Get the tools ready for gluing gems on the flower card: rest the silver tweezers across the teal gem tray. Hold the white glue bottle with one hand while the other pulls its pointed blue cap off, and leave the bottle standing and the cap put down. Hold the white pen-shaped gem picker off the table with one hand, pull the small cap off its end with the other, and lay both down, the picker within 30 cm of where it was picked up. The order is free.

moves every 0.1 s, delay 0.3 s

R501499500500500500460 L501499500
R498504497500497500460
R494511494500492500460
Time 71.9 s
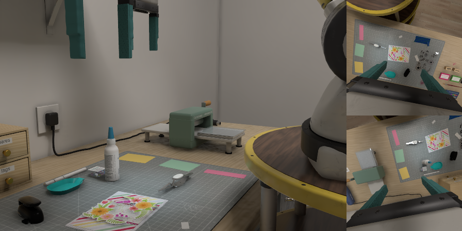C510 R478497496500600500451500413110e562414470 L472503399500600500451500413110e546400366

R487519489500486500500
R481528484500480500460
R477535481500475500460
R474538479500473501470
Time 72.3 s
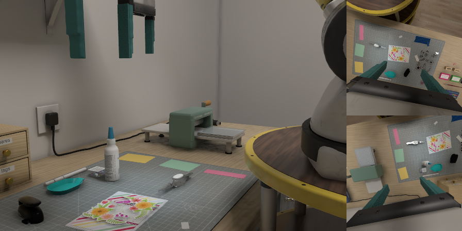C510 R476500494500600500458500409089e560415470 L472502399500600500451500413110e546400366

R473539479500472501500
R473539478500471501500
R473539479500471501500
R473539479500472501500
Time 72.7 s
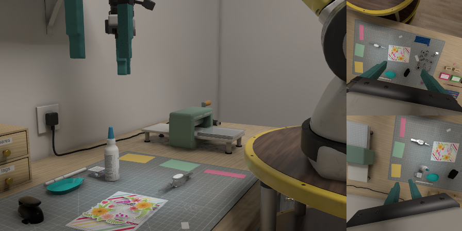C510 R465516486501600500495500400030e550423471 L472502399500600500451500413110e546400366

R474539479500472501500
R473539478500472501500
R473539478500472501500
R473540478500471501500
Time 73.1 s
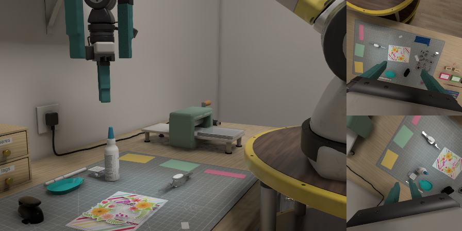C510 R453534477501600500538500407030e538435471 L472502399500600500451500413110e546400366

R474539480501472501500
R475538481501474501500
R482535485500481501500
R493531494500491501500
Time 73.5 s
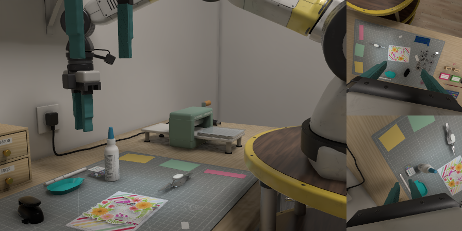C510 R441551467501600500574499432030e526452468 L472502399500600500451500413110e546400366

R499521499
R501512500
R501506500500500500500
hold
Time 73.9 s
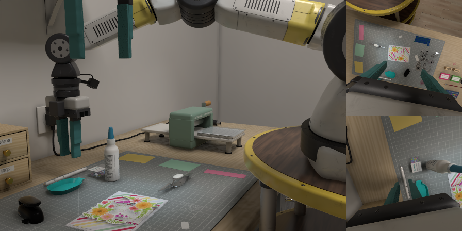C510 R434566462500600500587500451030e518468464 L471502399500600500451500413110e546400366

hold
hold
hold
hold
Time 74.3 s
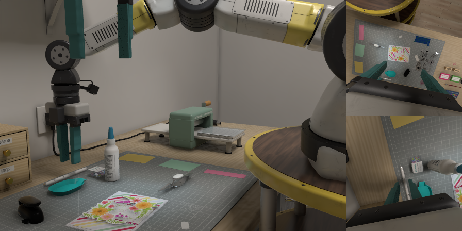C510 R434569462500600500587500451030e517470464 L471502399500600500451500413110e546400366

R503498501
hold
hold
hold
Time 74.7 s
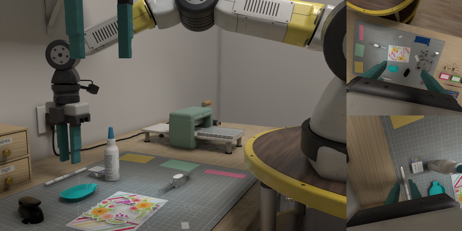C510 R434569462500600500587500451030e517470464 L471502399500600500451500413110e546400366

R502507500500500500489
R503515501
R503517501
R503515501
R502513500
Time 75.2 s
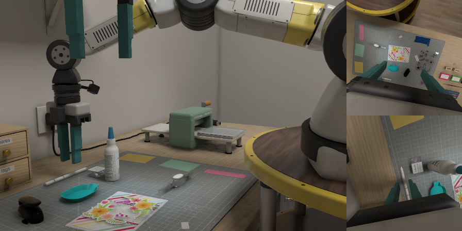C510 R435570462500600500587500451030e517470464 L472502399500600500451500413110e546400366

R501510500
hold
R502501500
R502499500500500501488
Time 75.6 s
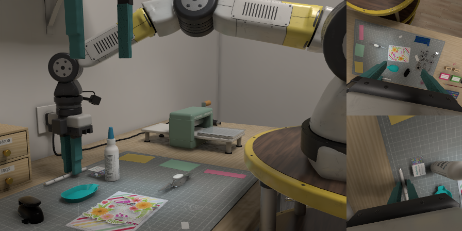C510 R435577462500600500587500451019e516474464 L472502399500600500451500413110e546400366

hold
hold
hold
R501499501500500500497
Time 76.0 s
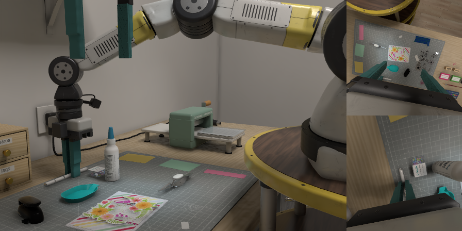C510 R435578462500600500587500451009e516474464 L472502399500600500451500413110e546400366

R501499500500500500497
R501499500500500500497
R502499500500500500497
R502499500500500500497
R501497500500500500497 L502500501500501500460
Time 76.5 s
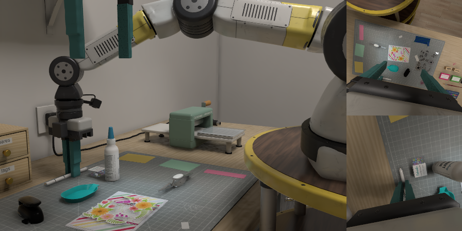C510 R435578462500600500587500451009e516474465 L472502399500600500451500413110e546400366

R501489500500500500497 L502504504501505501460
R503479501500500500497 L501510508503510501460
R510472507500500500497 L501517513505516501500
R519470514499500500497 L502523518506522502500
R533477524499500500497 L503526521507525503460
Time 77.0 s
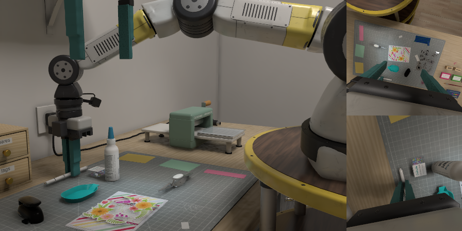C510 R435577462500600500587500451009e516473464 L472503400500600500448500415110e546400366

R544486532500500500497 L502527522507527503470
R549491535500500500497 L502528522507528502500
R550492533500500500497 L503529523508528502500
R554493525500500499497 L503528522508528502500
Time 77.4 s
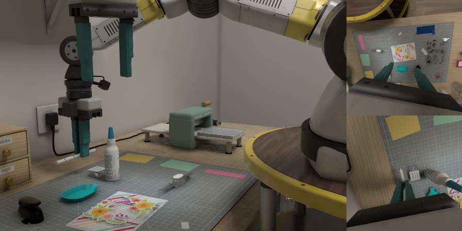C510 R443566468500600500587500451009e523459471 L472513407499600509424506435070e542401367

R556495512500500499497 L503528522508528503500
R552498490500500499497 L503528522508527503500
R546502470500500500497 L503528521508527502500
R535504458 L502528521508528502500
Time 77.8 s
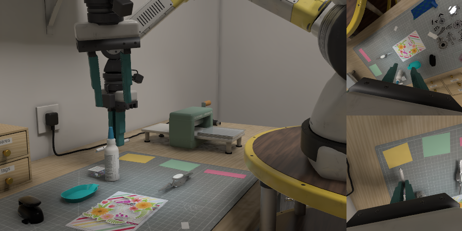C510 R465562482499600500587501451009e537442481 L472526417503598520404508473044e532405369

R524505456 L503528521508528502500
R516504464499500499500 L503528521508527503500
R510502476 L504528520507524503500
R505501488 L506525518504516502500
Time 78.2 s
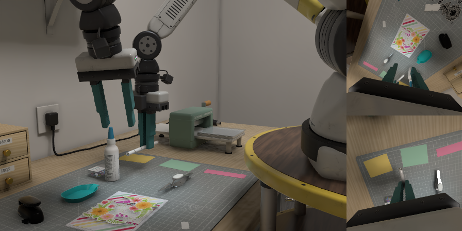C510 R484563472499600501587501451009e545430477 L473539426510595528401506515044e518412370

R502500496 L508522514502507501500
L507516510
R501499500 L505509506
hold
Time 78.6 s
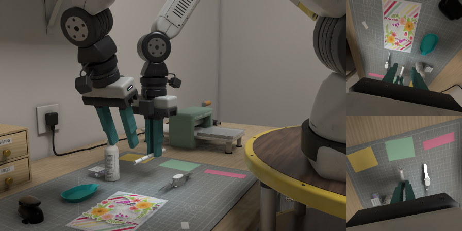C510 R489565461500600500587500451009e544428472 L474551435518593532412501548044e505423371

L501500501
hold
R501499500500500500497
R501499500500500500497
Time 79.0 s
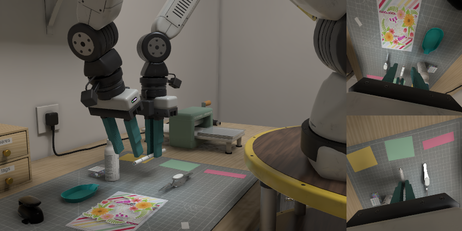C510 R489565461500600500587500451009e544428472 L476556438518593533413500549044e502425373

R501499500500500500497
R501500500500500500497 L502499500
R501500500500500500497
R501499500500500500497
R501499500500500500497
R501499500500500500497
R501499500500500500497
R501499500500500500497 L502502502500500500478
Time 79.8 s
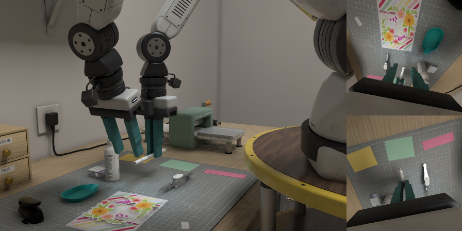C510 R489564461500600500587500451009e544428472 L476556438518593533413500549044e502425373

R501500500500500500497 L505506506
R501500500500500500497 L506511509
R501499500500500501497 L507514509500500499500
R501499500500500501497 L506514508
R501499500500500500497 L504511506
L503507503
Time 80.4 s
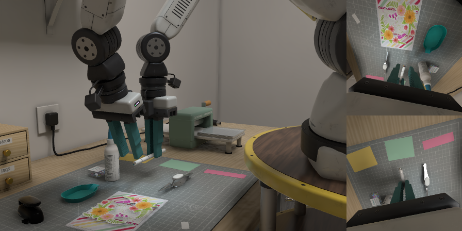C510 R489565461500600500587500451009e544428472 L477559440518593533413500549022e500427374

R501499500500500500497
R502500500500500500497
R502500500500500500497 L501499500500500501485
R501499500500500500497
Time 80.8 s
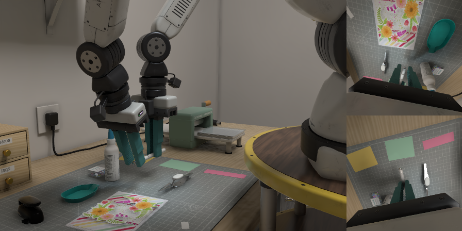C510 R489564461500600500587500451009e544428472 L479564443519593533413501549022e497430377

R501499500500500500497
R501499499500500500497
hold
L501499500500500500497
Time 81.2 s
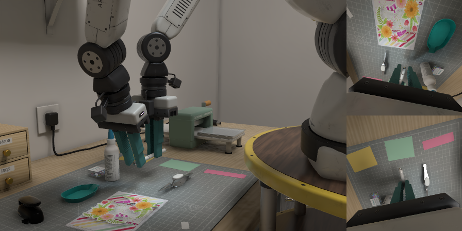C510 R489565461500600500587500451009e544428472 L479564443519593533413500549022e497430377

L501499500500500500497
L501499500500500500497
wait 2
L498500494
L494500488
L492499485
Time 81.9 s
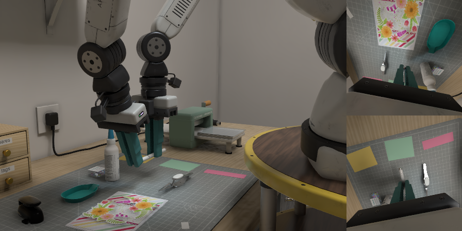C510 R489564461500600500587500451009e544428472 L479564443519593532413500549008e497430377

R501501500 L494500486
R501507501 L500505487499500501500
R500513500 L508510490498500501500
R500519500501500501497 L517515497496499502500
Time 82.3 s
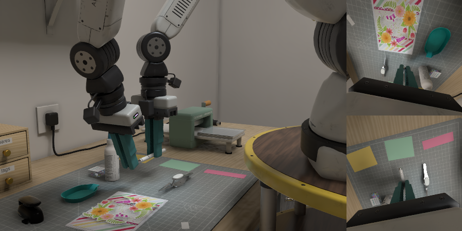C510 R489564461500600500587500451009e544428472 L476564438519593533413500549008e497431374

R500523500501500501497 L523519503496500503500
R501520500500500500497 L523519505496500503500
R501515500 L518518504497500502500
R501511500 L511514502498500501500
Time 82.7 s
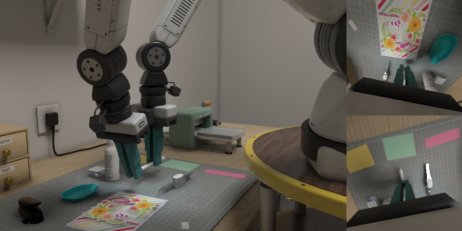C510 R489571461500600500587500451009e541431471 L481569435517594529413500549008e497431375

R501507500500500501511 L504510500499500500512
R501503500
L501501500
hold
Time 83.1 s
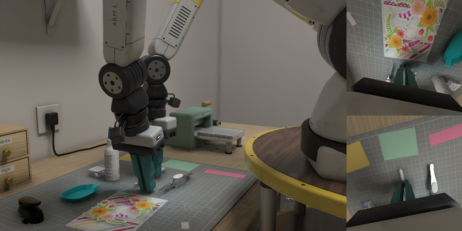C510 R488578461500600500587500451009e537436471 L487577437515596526413500549008e496433383

hold
hold
hold
hold
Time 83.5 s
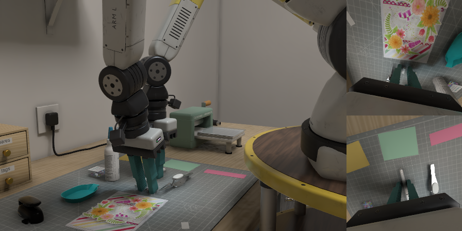C510 R489578461500600500587500451020e536436471 L487578437515596526413500549020e495434384

R501500499
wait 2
R500490499 L501489500
R500479499499500500540 L501477501500499500524
R499468501496501503540 L498464502499497500500
R497464502492503507540 L493456506497494501500
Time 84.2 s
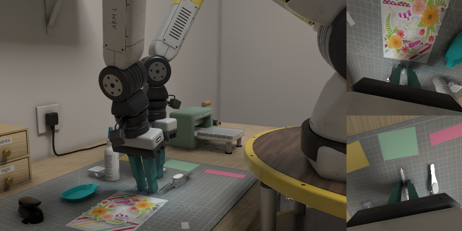C510 R489578461500600500587500451020e536436471 L487577437515596525413501549020e495434384

R492472504486506512540 L485451512494488501500
R489484505480508515521 L479449517491482500500
R487490507477508517500 L476448520490480500500
R487489507477508518500 L475450519490479501500
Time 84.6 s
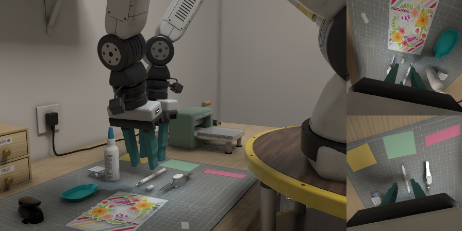C510 R487565461492599492585502448054e545429476 L484561438512596524409501543044e504423383

R487488506477509519500 L473458520490477502500
R487487506477509519500 L472468521489476502500
R486487507477508519500 L474487520491479502500
R486488506479508517500 L478504516493483503500
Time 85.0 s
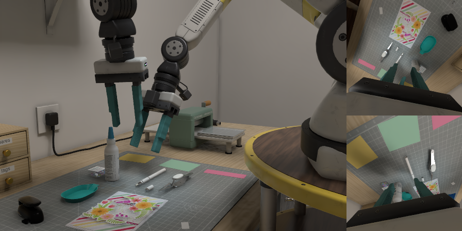C510 R481560463466587464578504437064e561435502 L473539447506599512401504512044e518414391

R484497499486506512500 L487511508496490502500
R483507490493503506500 L496510502
R487509488497501503500 L499506498
R493506493
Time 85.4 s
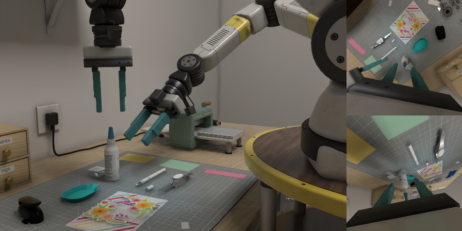C510 R475555466442562447568501427064e581462528 L463535455501600500402501483044e518418404

L501500499
hold
L501500499
hold
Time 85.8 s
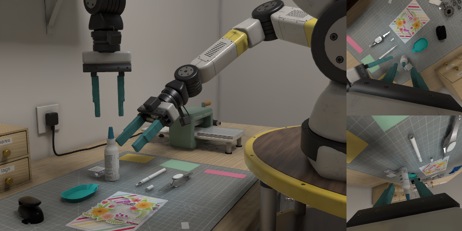C510 R470558463439557445567501426064e580473531 L462537455501600500402501482044e517420406

hold
hold
hold
R500499498 L500499498
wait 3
R497504496500500500494 L501509500500500501486
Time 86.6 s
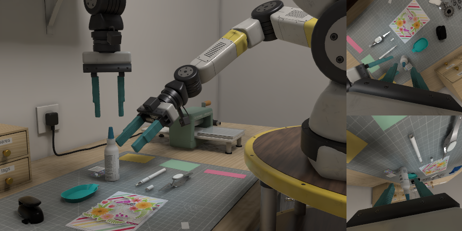C510 R470558462439557445567501426064e579473531 L462537455501600500402501482044e517420406

R492509492 L501518501
R487513488500499499500 L501522501
R486514486 L501521500500499500500
R487513486 L501518499e495510511
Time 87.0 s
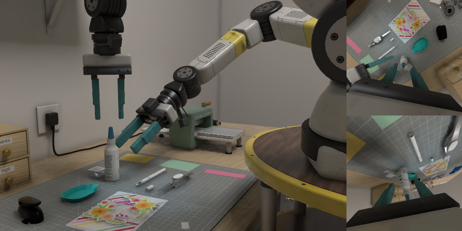C510 R469560461439557445568500426064e578473531 L462540455500600500402500482044e517420407

R489510488 L500514499
R490509490 L501508499
R492507492
R496503495
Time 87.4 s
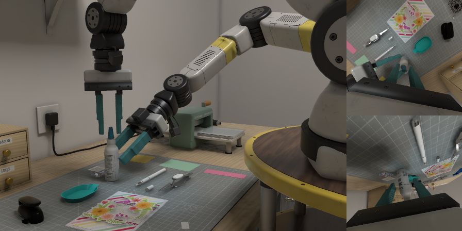C510 R463566456440558444568500427058e570478529 L462549455500600500402500481030e514424410

hold
hold
R501500499500500500471 L501499499500500500478
hold
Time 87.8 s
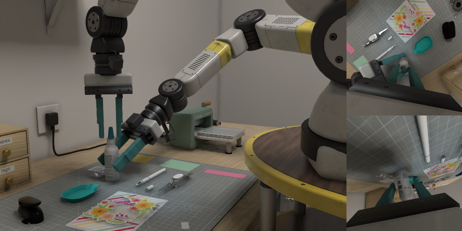C510 R460568453440558444568500427058e565480527 L462550455500600500402500481030e514425411

hold
hold
hold
hold
hold
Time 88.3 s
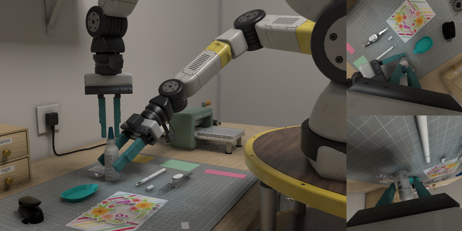C510 R460568453440558444568500427057e565480527 L462550455500600500402500481014e514425411

hold
R500499499500500500493
R500499499500500500504
hold
hold
R501499499
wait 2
L500490499
L500480499
L500471498
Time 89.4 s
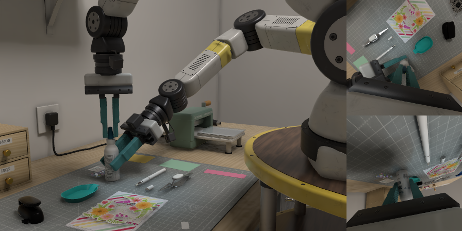C510 R460568453440558444568500427034e565481527 L462550455500600500402500481013e514425411

R500499499500500500528 L500472494500497500500
L495480482500488500500
L490491468500478500500
L488499460500473500500
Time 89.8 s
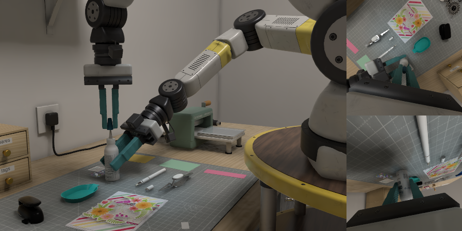C510 R460568453440558444568500427034e565480527 L462543455500600500402500481013e516422409

L488504458500471500500
L488513459500471500500
L488523460500471500500
L489536463500472500500
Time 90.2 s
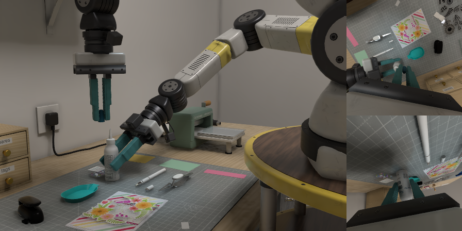C510 R460568453440558444568499427049e565481527 L458538443500600500411500454013e518418403

R502499500 L490545466500473500500
R506495504 L491549468500474501500
R511489509 L491548470500475501500
R517483515500501501500 L493543475500479501500
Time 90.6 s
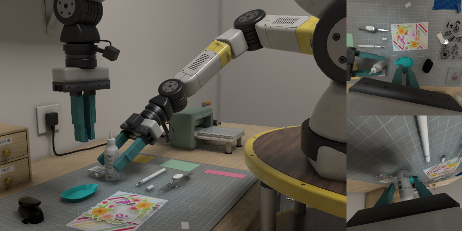C510 R460568453440558444568499427062e565481527 L453548426500600500439500421013e514421401

R521478519 L495536482500485501500
R524475522501502498500 L498525490500492501500
R525472522503504496500 L499516496501497500500
R526468521506507492500 L500507499
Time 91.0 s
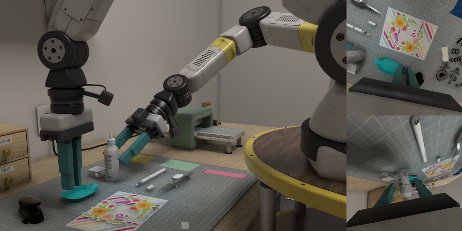C510 R464564457440557445568500426062e571477529 L449569414500600500472500404013e502431403

R525466521508511488500 L501501499500500500500
R523466519509512486500 L501500499
R522468518509511486500
R517475514507509489500
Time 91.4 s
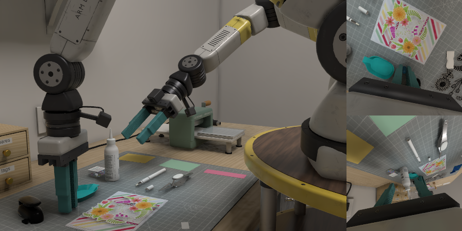C510 R475552467440564452562499422062e582458527 L448577411500600500480500402013e498436402

R511482510505506493500 L500500499500500500515
R506490505503503496500
L501500500
hold
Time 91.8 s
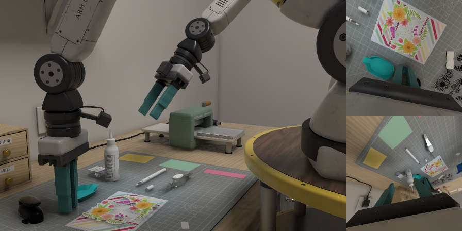C510 R484539475447579470549499413062e585426506 L448577411500600500480500402013e498437403

hold
hold
hold
R501499500
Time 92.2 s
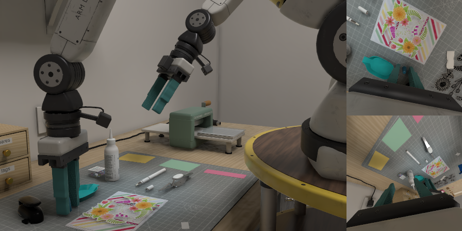C510 R485537476449582473546500411062e585422501 L448578411500600500480500402028e498437403

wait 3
R505497506 L500490499
R509493513 L502480500500499501514
R512490519 L508471504500496501500
R513489521 L516469509500491501500
R514489522 L528478517499483502500
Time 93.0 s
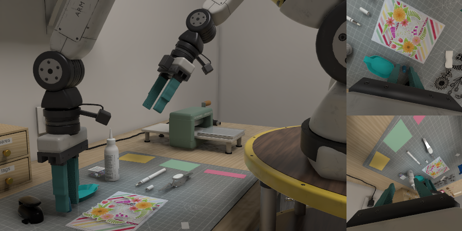C510 R486536478449582473546500411062e586422502 L448575411500600500480500402028e499436402

R514490522 L540491524499476502500
R514490523 L545498527499473503500
R514489521 L545499527499472503500e538494539
R512490518 L545498527499473503500
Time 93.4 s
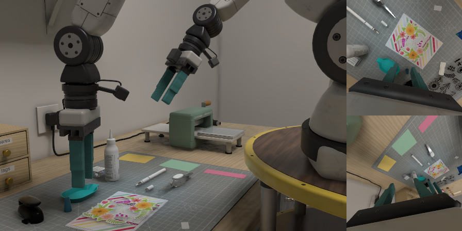C510 R492532488449582473546500411062e595422504 L457565417497600499499499400042e509426405

R509493514 L545499526498473503500
R505496508 L544499526498473503500
L544499526499473503500
L543499525499474503500
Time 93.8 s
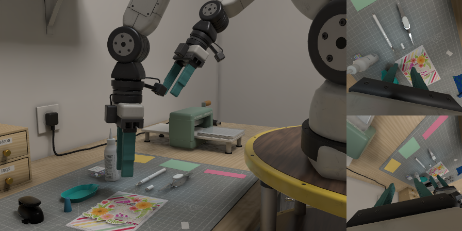C510 R497528497449582473546500411062e603422505 L477564429494600496540498408042e526422421

L540499522499476503500
L532501517499481502500
L522503511500487501500
L511506506500493500500
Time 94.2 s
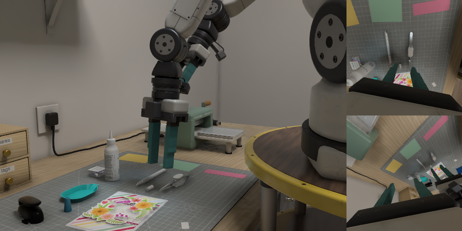C510 R498527498449582473546500411062e605422506 L496564441492599490573499431042e547423435

L504507501
hold
hold
hold
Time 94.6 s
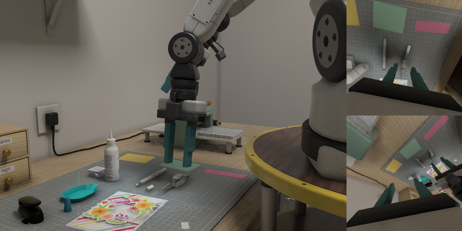C510 R498527498449582473546500411062e605422505 L504566445492599488583500445042e559426442

L500508500501500500492
L500516500
L500518500
L501518500
L500516500
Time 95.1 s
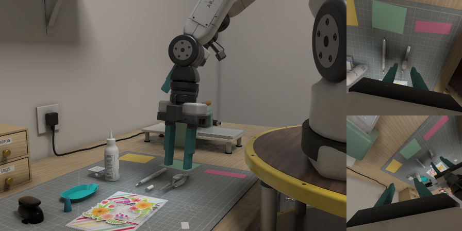C510 R498527498449582473546500411062e605422505 L504568446492599489583500444042e557427442

L500513499
L500507499
hold
hold
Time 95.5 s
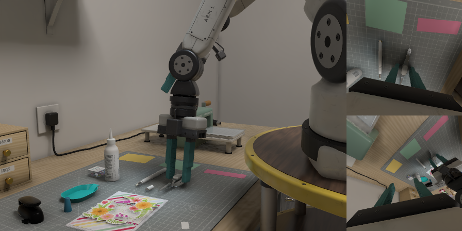C510 R498527498449582473546500411062e605422505 L504576446492599488583500445034e552432446

L501499499500500500478
hold
hold
hold
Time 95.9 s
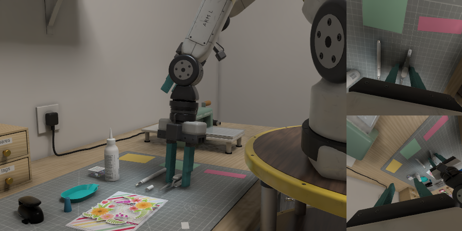C510 R498527498449582473546500411062e605422505 L504578446492599489583500444034e551433446

hold
hold
hold
L500500499500500500493
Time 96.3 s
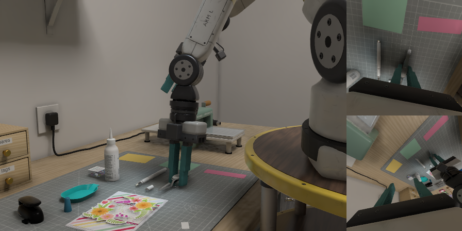C510 R498527498449582473546500411062e605422505 L504578446492599489583500444018e551433446

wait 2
L500489499
L499478498501501500500
L493470496500506500500
L484468494500512500500
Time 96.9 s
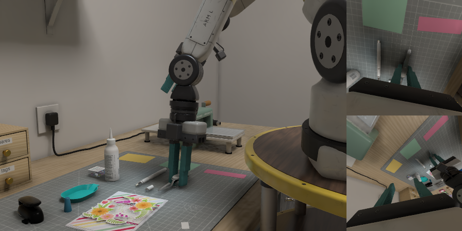C510 R498527498449582473546500411062e605422505 L504577446492599488583500444018e551433446

L473477491500520500500
L465490488500526500500
L462496487500529500500
R501499499 L462496488500529501500
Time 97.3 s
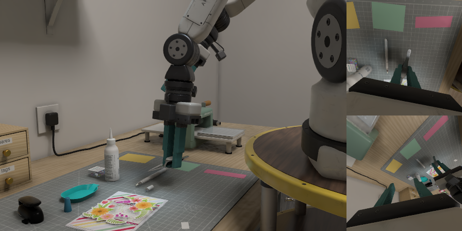C510 R498527498449582473546500411062e605422505 L499565445491599491575501434018e554425440

L462496488500529501500
L462496488500530500500
L462496487500530500500
L462495487501529501500
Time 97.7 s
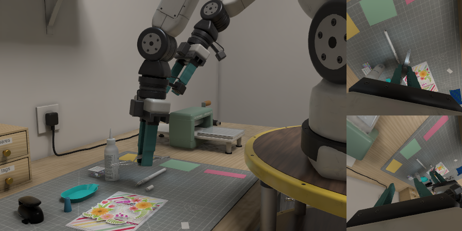C510 R498527498449582473546500411062e605422505 L482563440487599495540500408018e540422431

L462496488501529501500
L462496488500529500500
L464496488500528500500
L467498489500526500500
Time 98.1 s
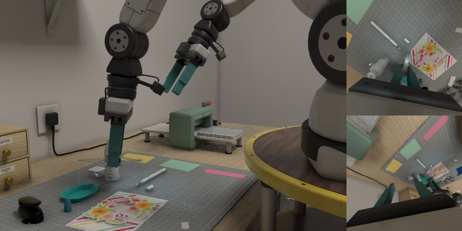C510 R498527498449582473546500411062e605422505 L465561434486599501496500400018e524421418

L478509493501518500500
L490520496501509501500
L498518498
L501511499
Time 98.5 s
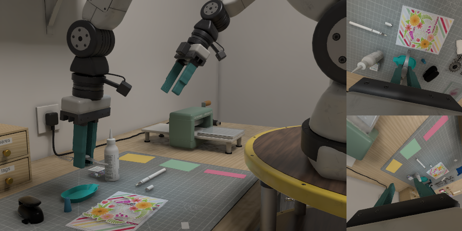C510 R498527498449582473546500411062e605422505 L450561430488599506457500410018e511424405

L501504500
hold
hold
L502507499499501499500
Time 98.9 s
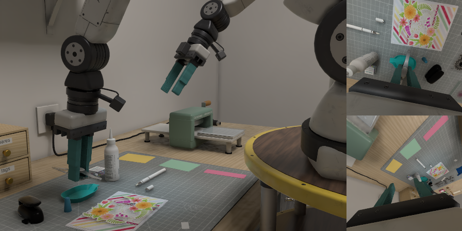C510 R498527498449582473546500411062e605422505 L449568429487599507453500412018e505429404

L502514499
L502516499
L501514499
L501511499
L500508499500500500511
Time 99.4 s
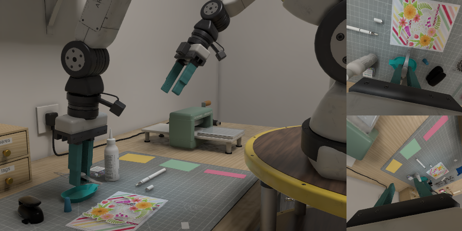C510 R498527498449582473546500411062e605422505 L449571429489599506452500412018e504431405

hold
hold
hold
L501500499
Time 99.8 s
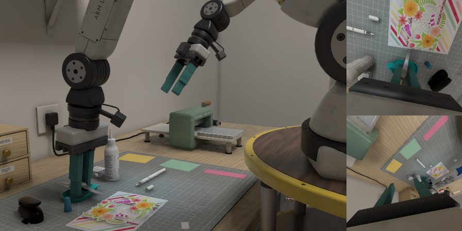C510 R498527498449582473546500411062e605422505 L449577429489599506452500412018e501435406

hold
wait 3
L500488499
L501477499500500500522
L504466494
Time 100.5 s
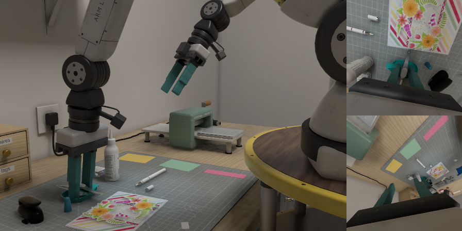C510 R498527498449582473546500411062e605422505 L449577429489599506452500412029e501435406

L507460487
L512455476
L517454468
L519456465500500500500
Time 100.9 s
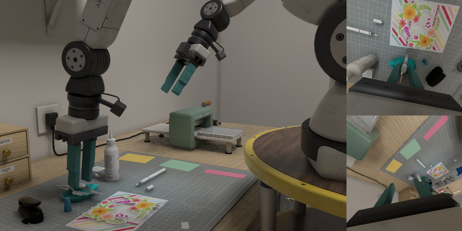C510 R498527498449582473546500411062e605422505 L450568428488599506452500412029e506429404

L518461468
L513470475
L509480483
L505490491
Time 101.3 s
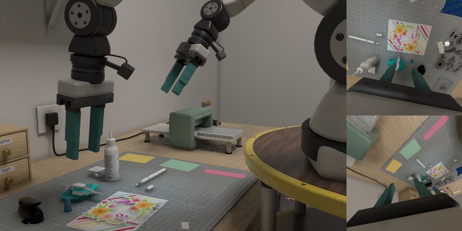C510 R498527498449582473546500411062e605422505 L456549416488599507452500412051e519414391

hold
hold
hold
hold
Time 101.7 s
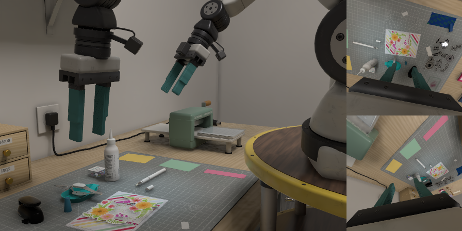C510 R498527498449582473546500411062e605422506 L460539409488599507452500412051e527408384

L501499499
hold
hold
hold
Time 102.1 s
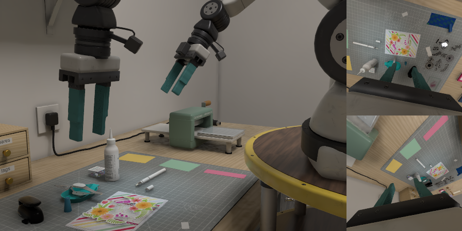C510 R498527498449582473546500411062e605422505 L460539409488599506452500412051e526408384

hold
hold
hold
hold
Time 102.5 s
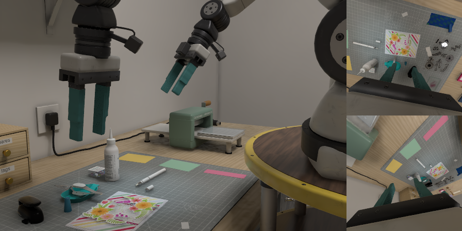C510 R498527498449582473546500411062e605422505 L460539409488599506452500412051e527408384

done
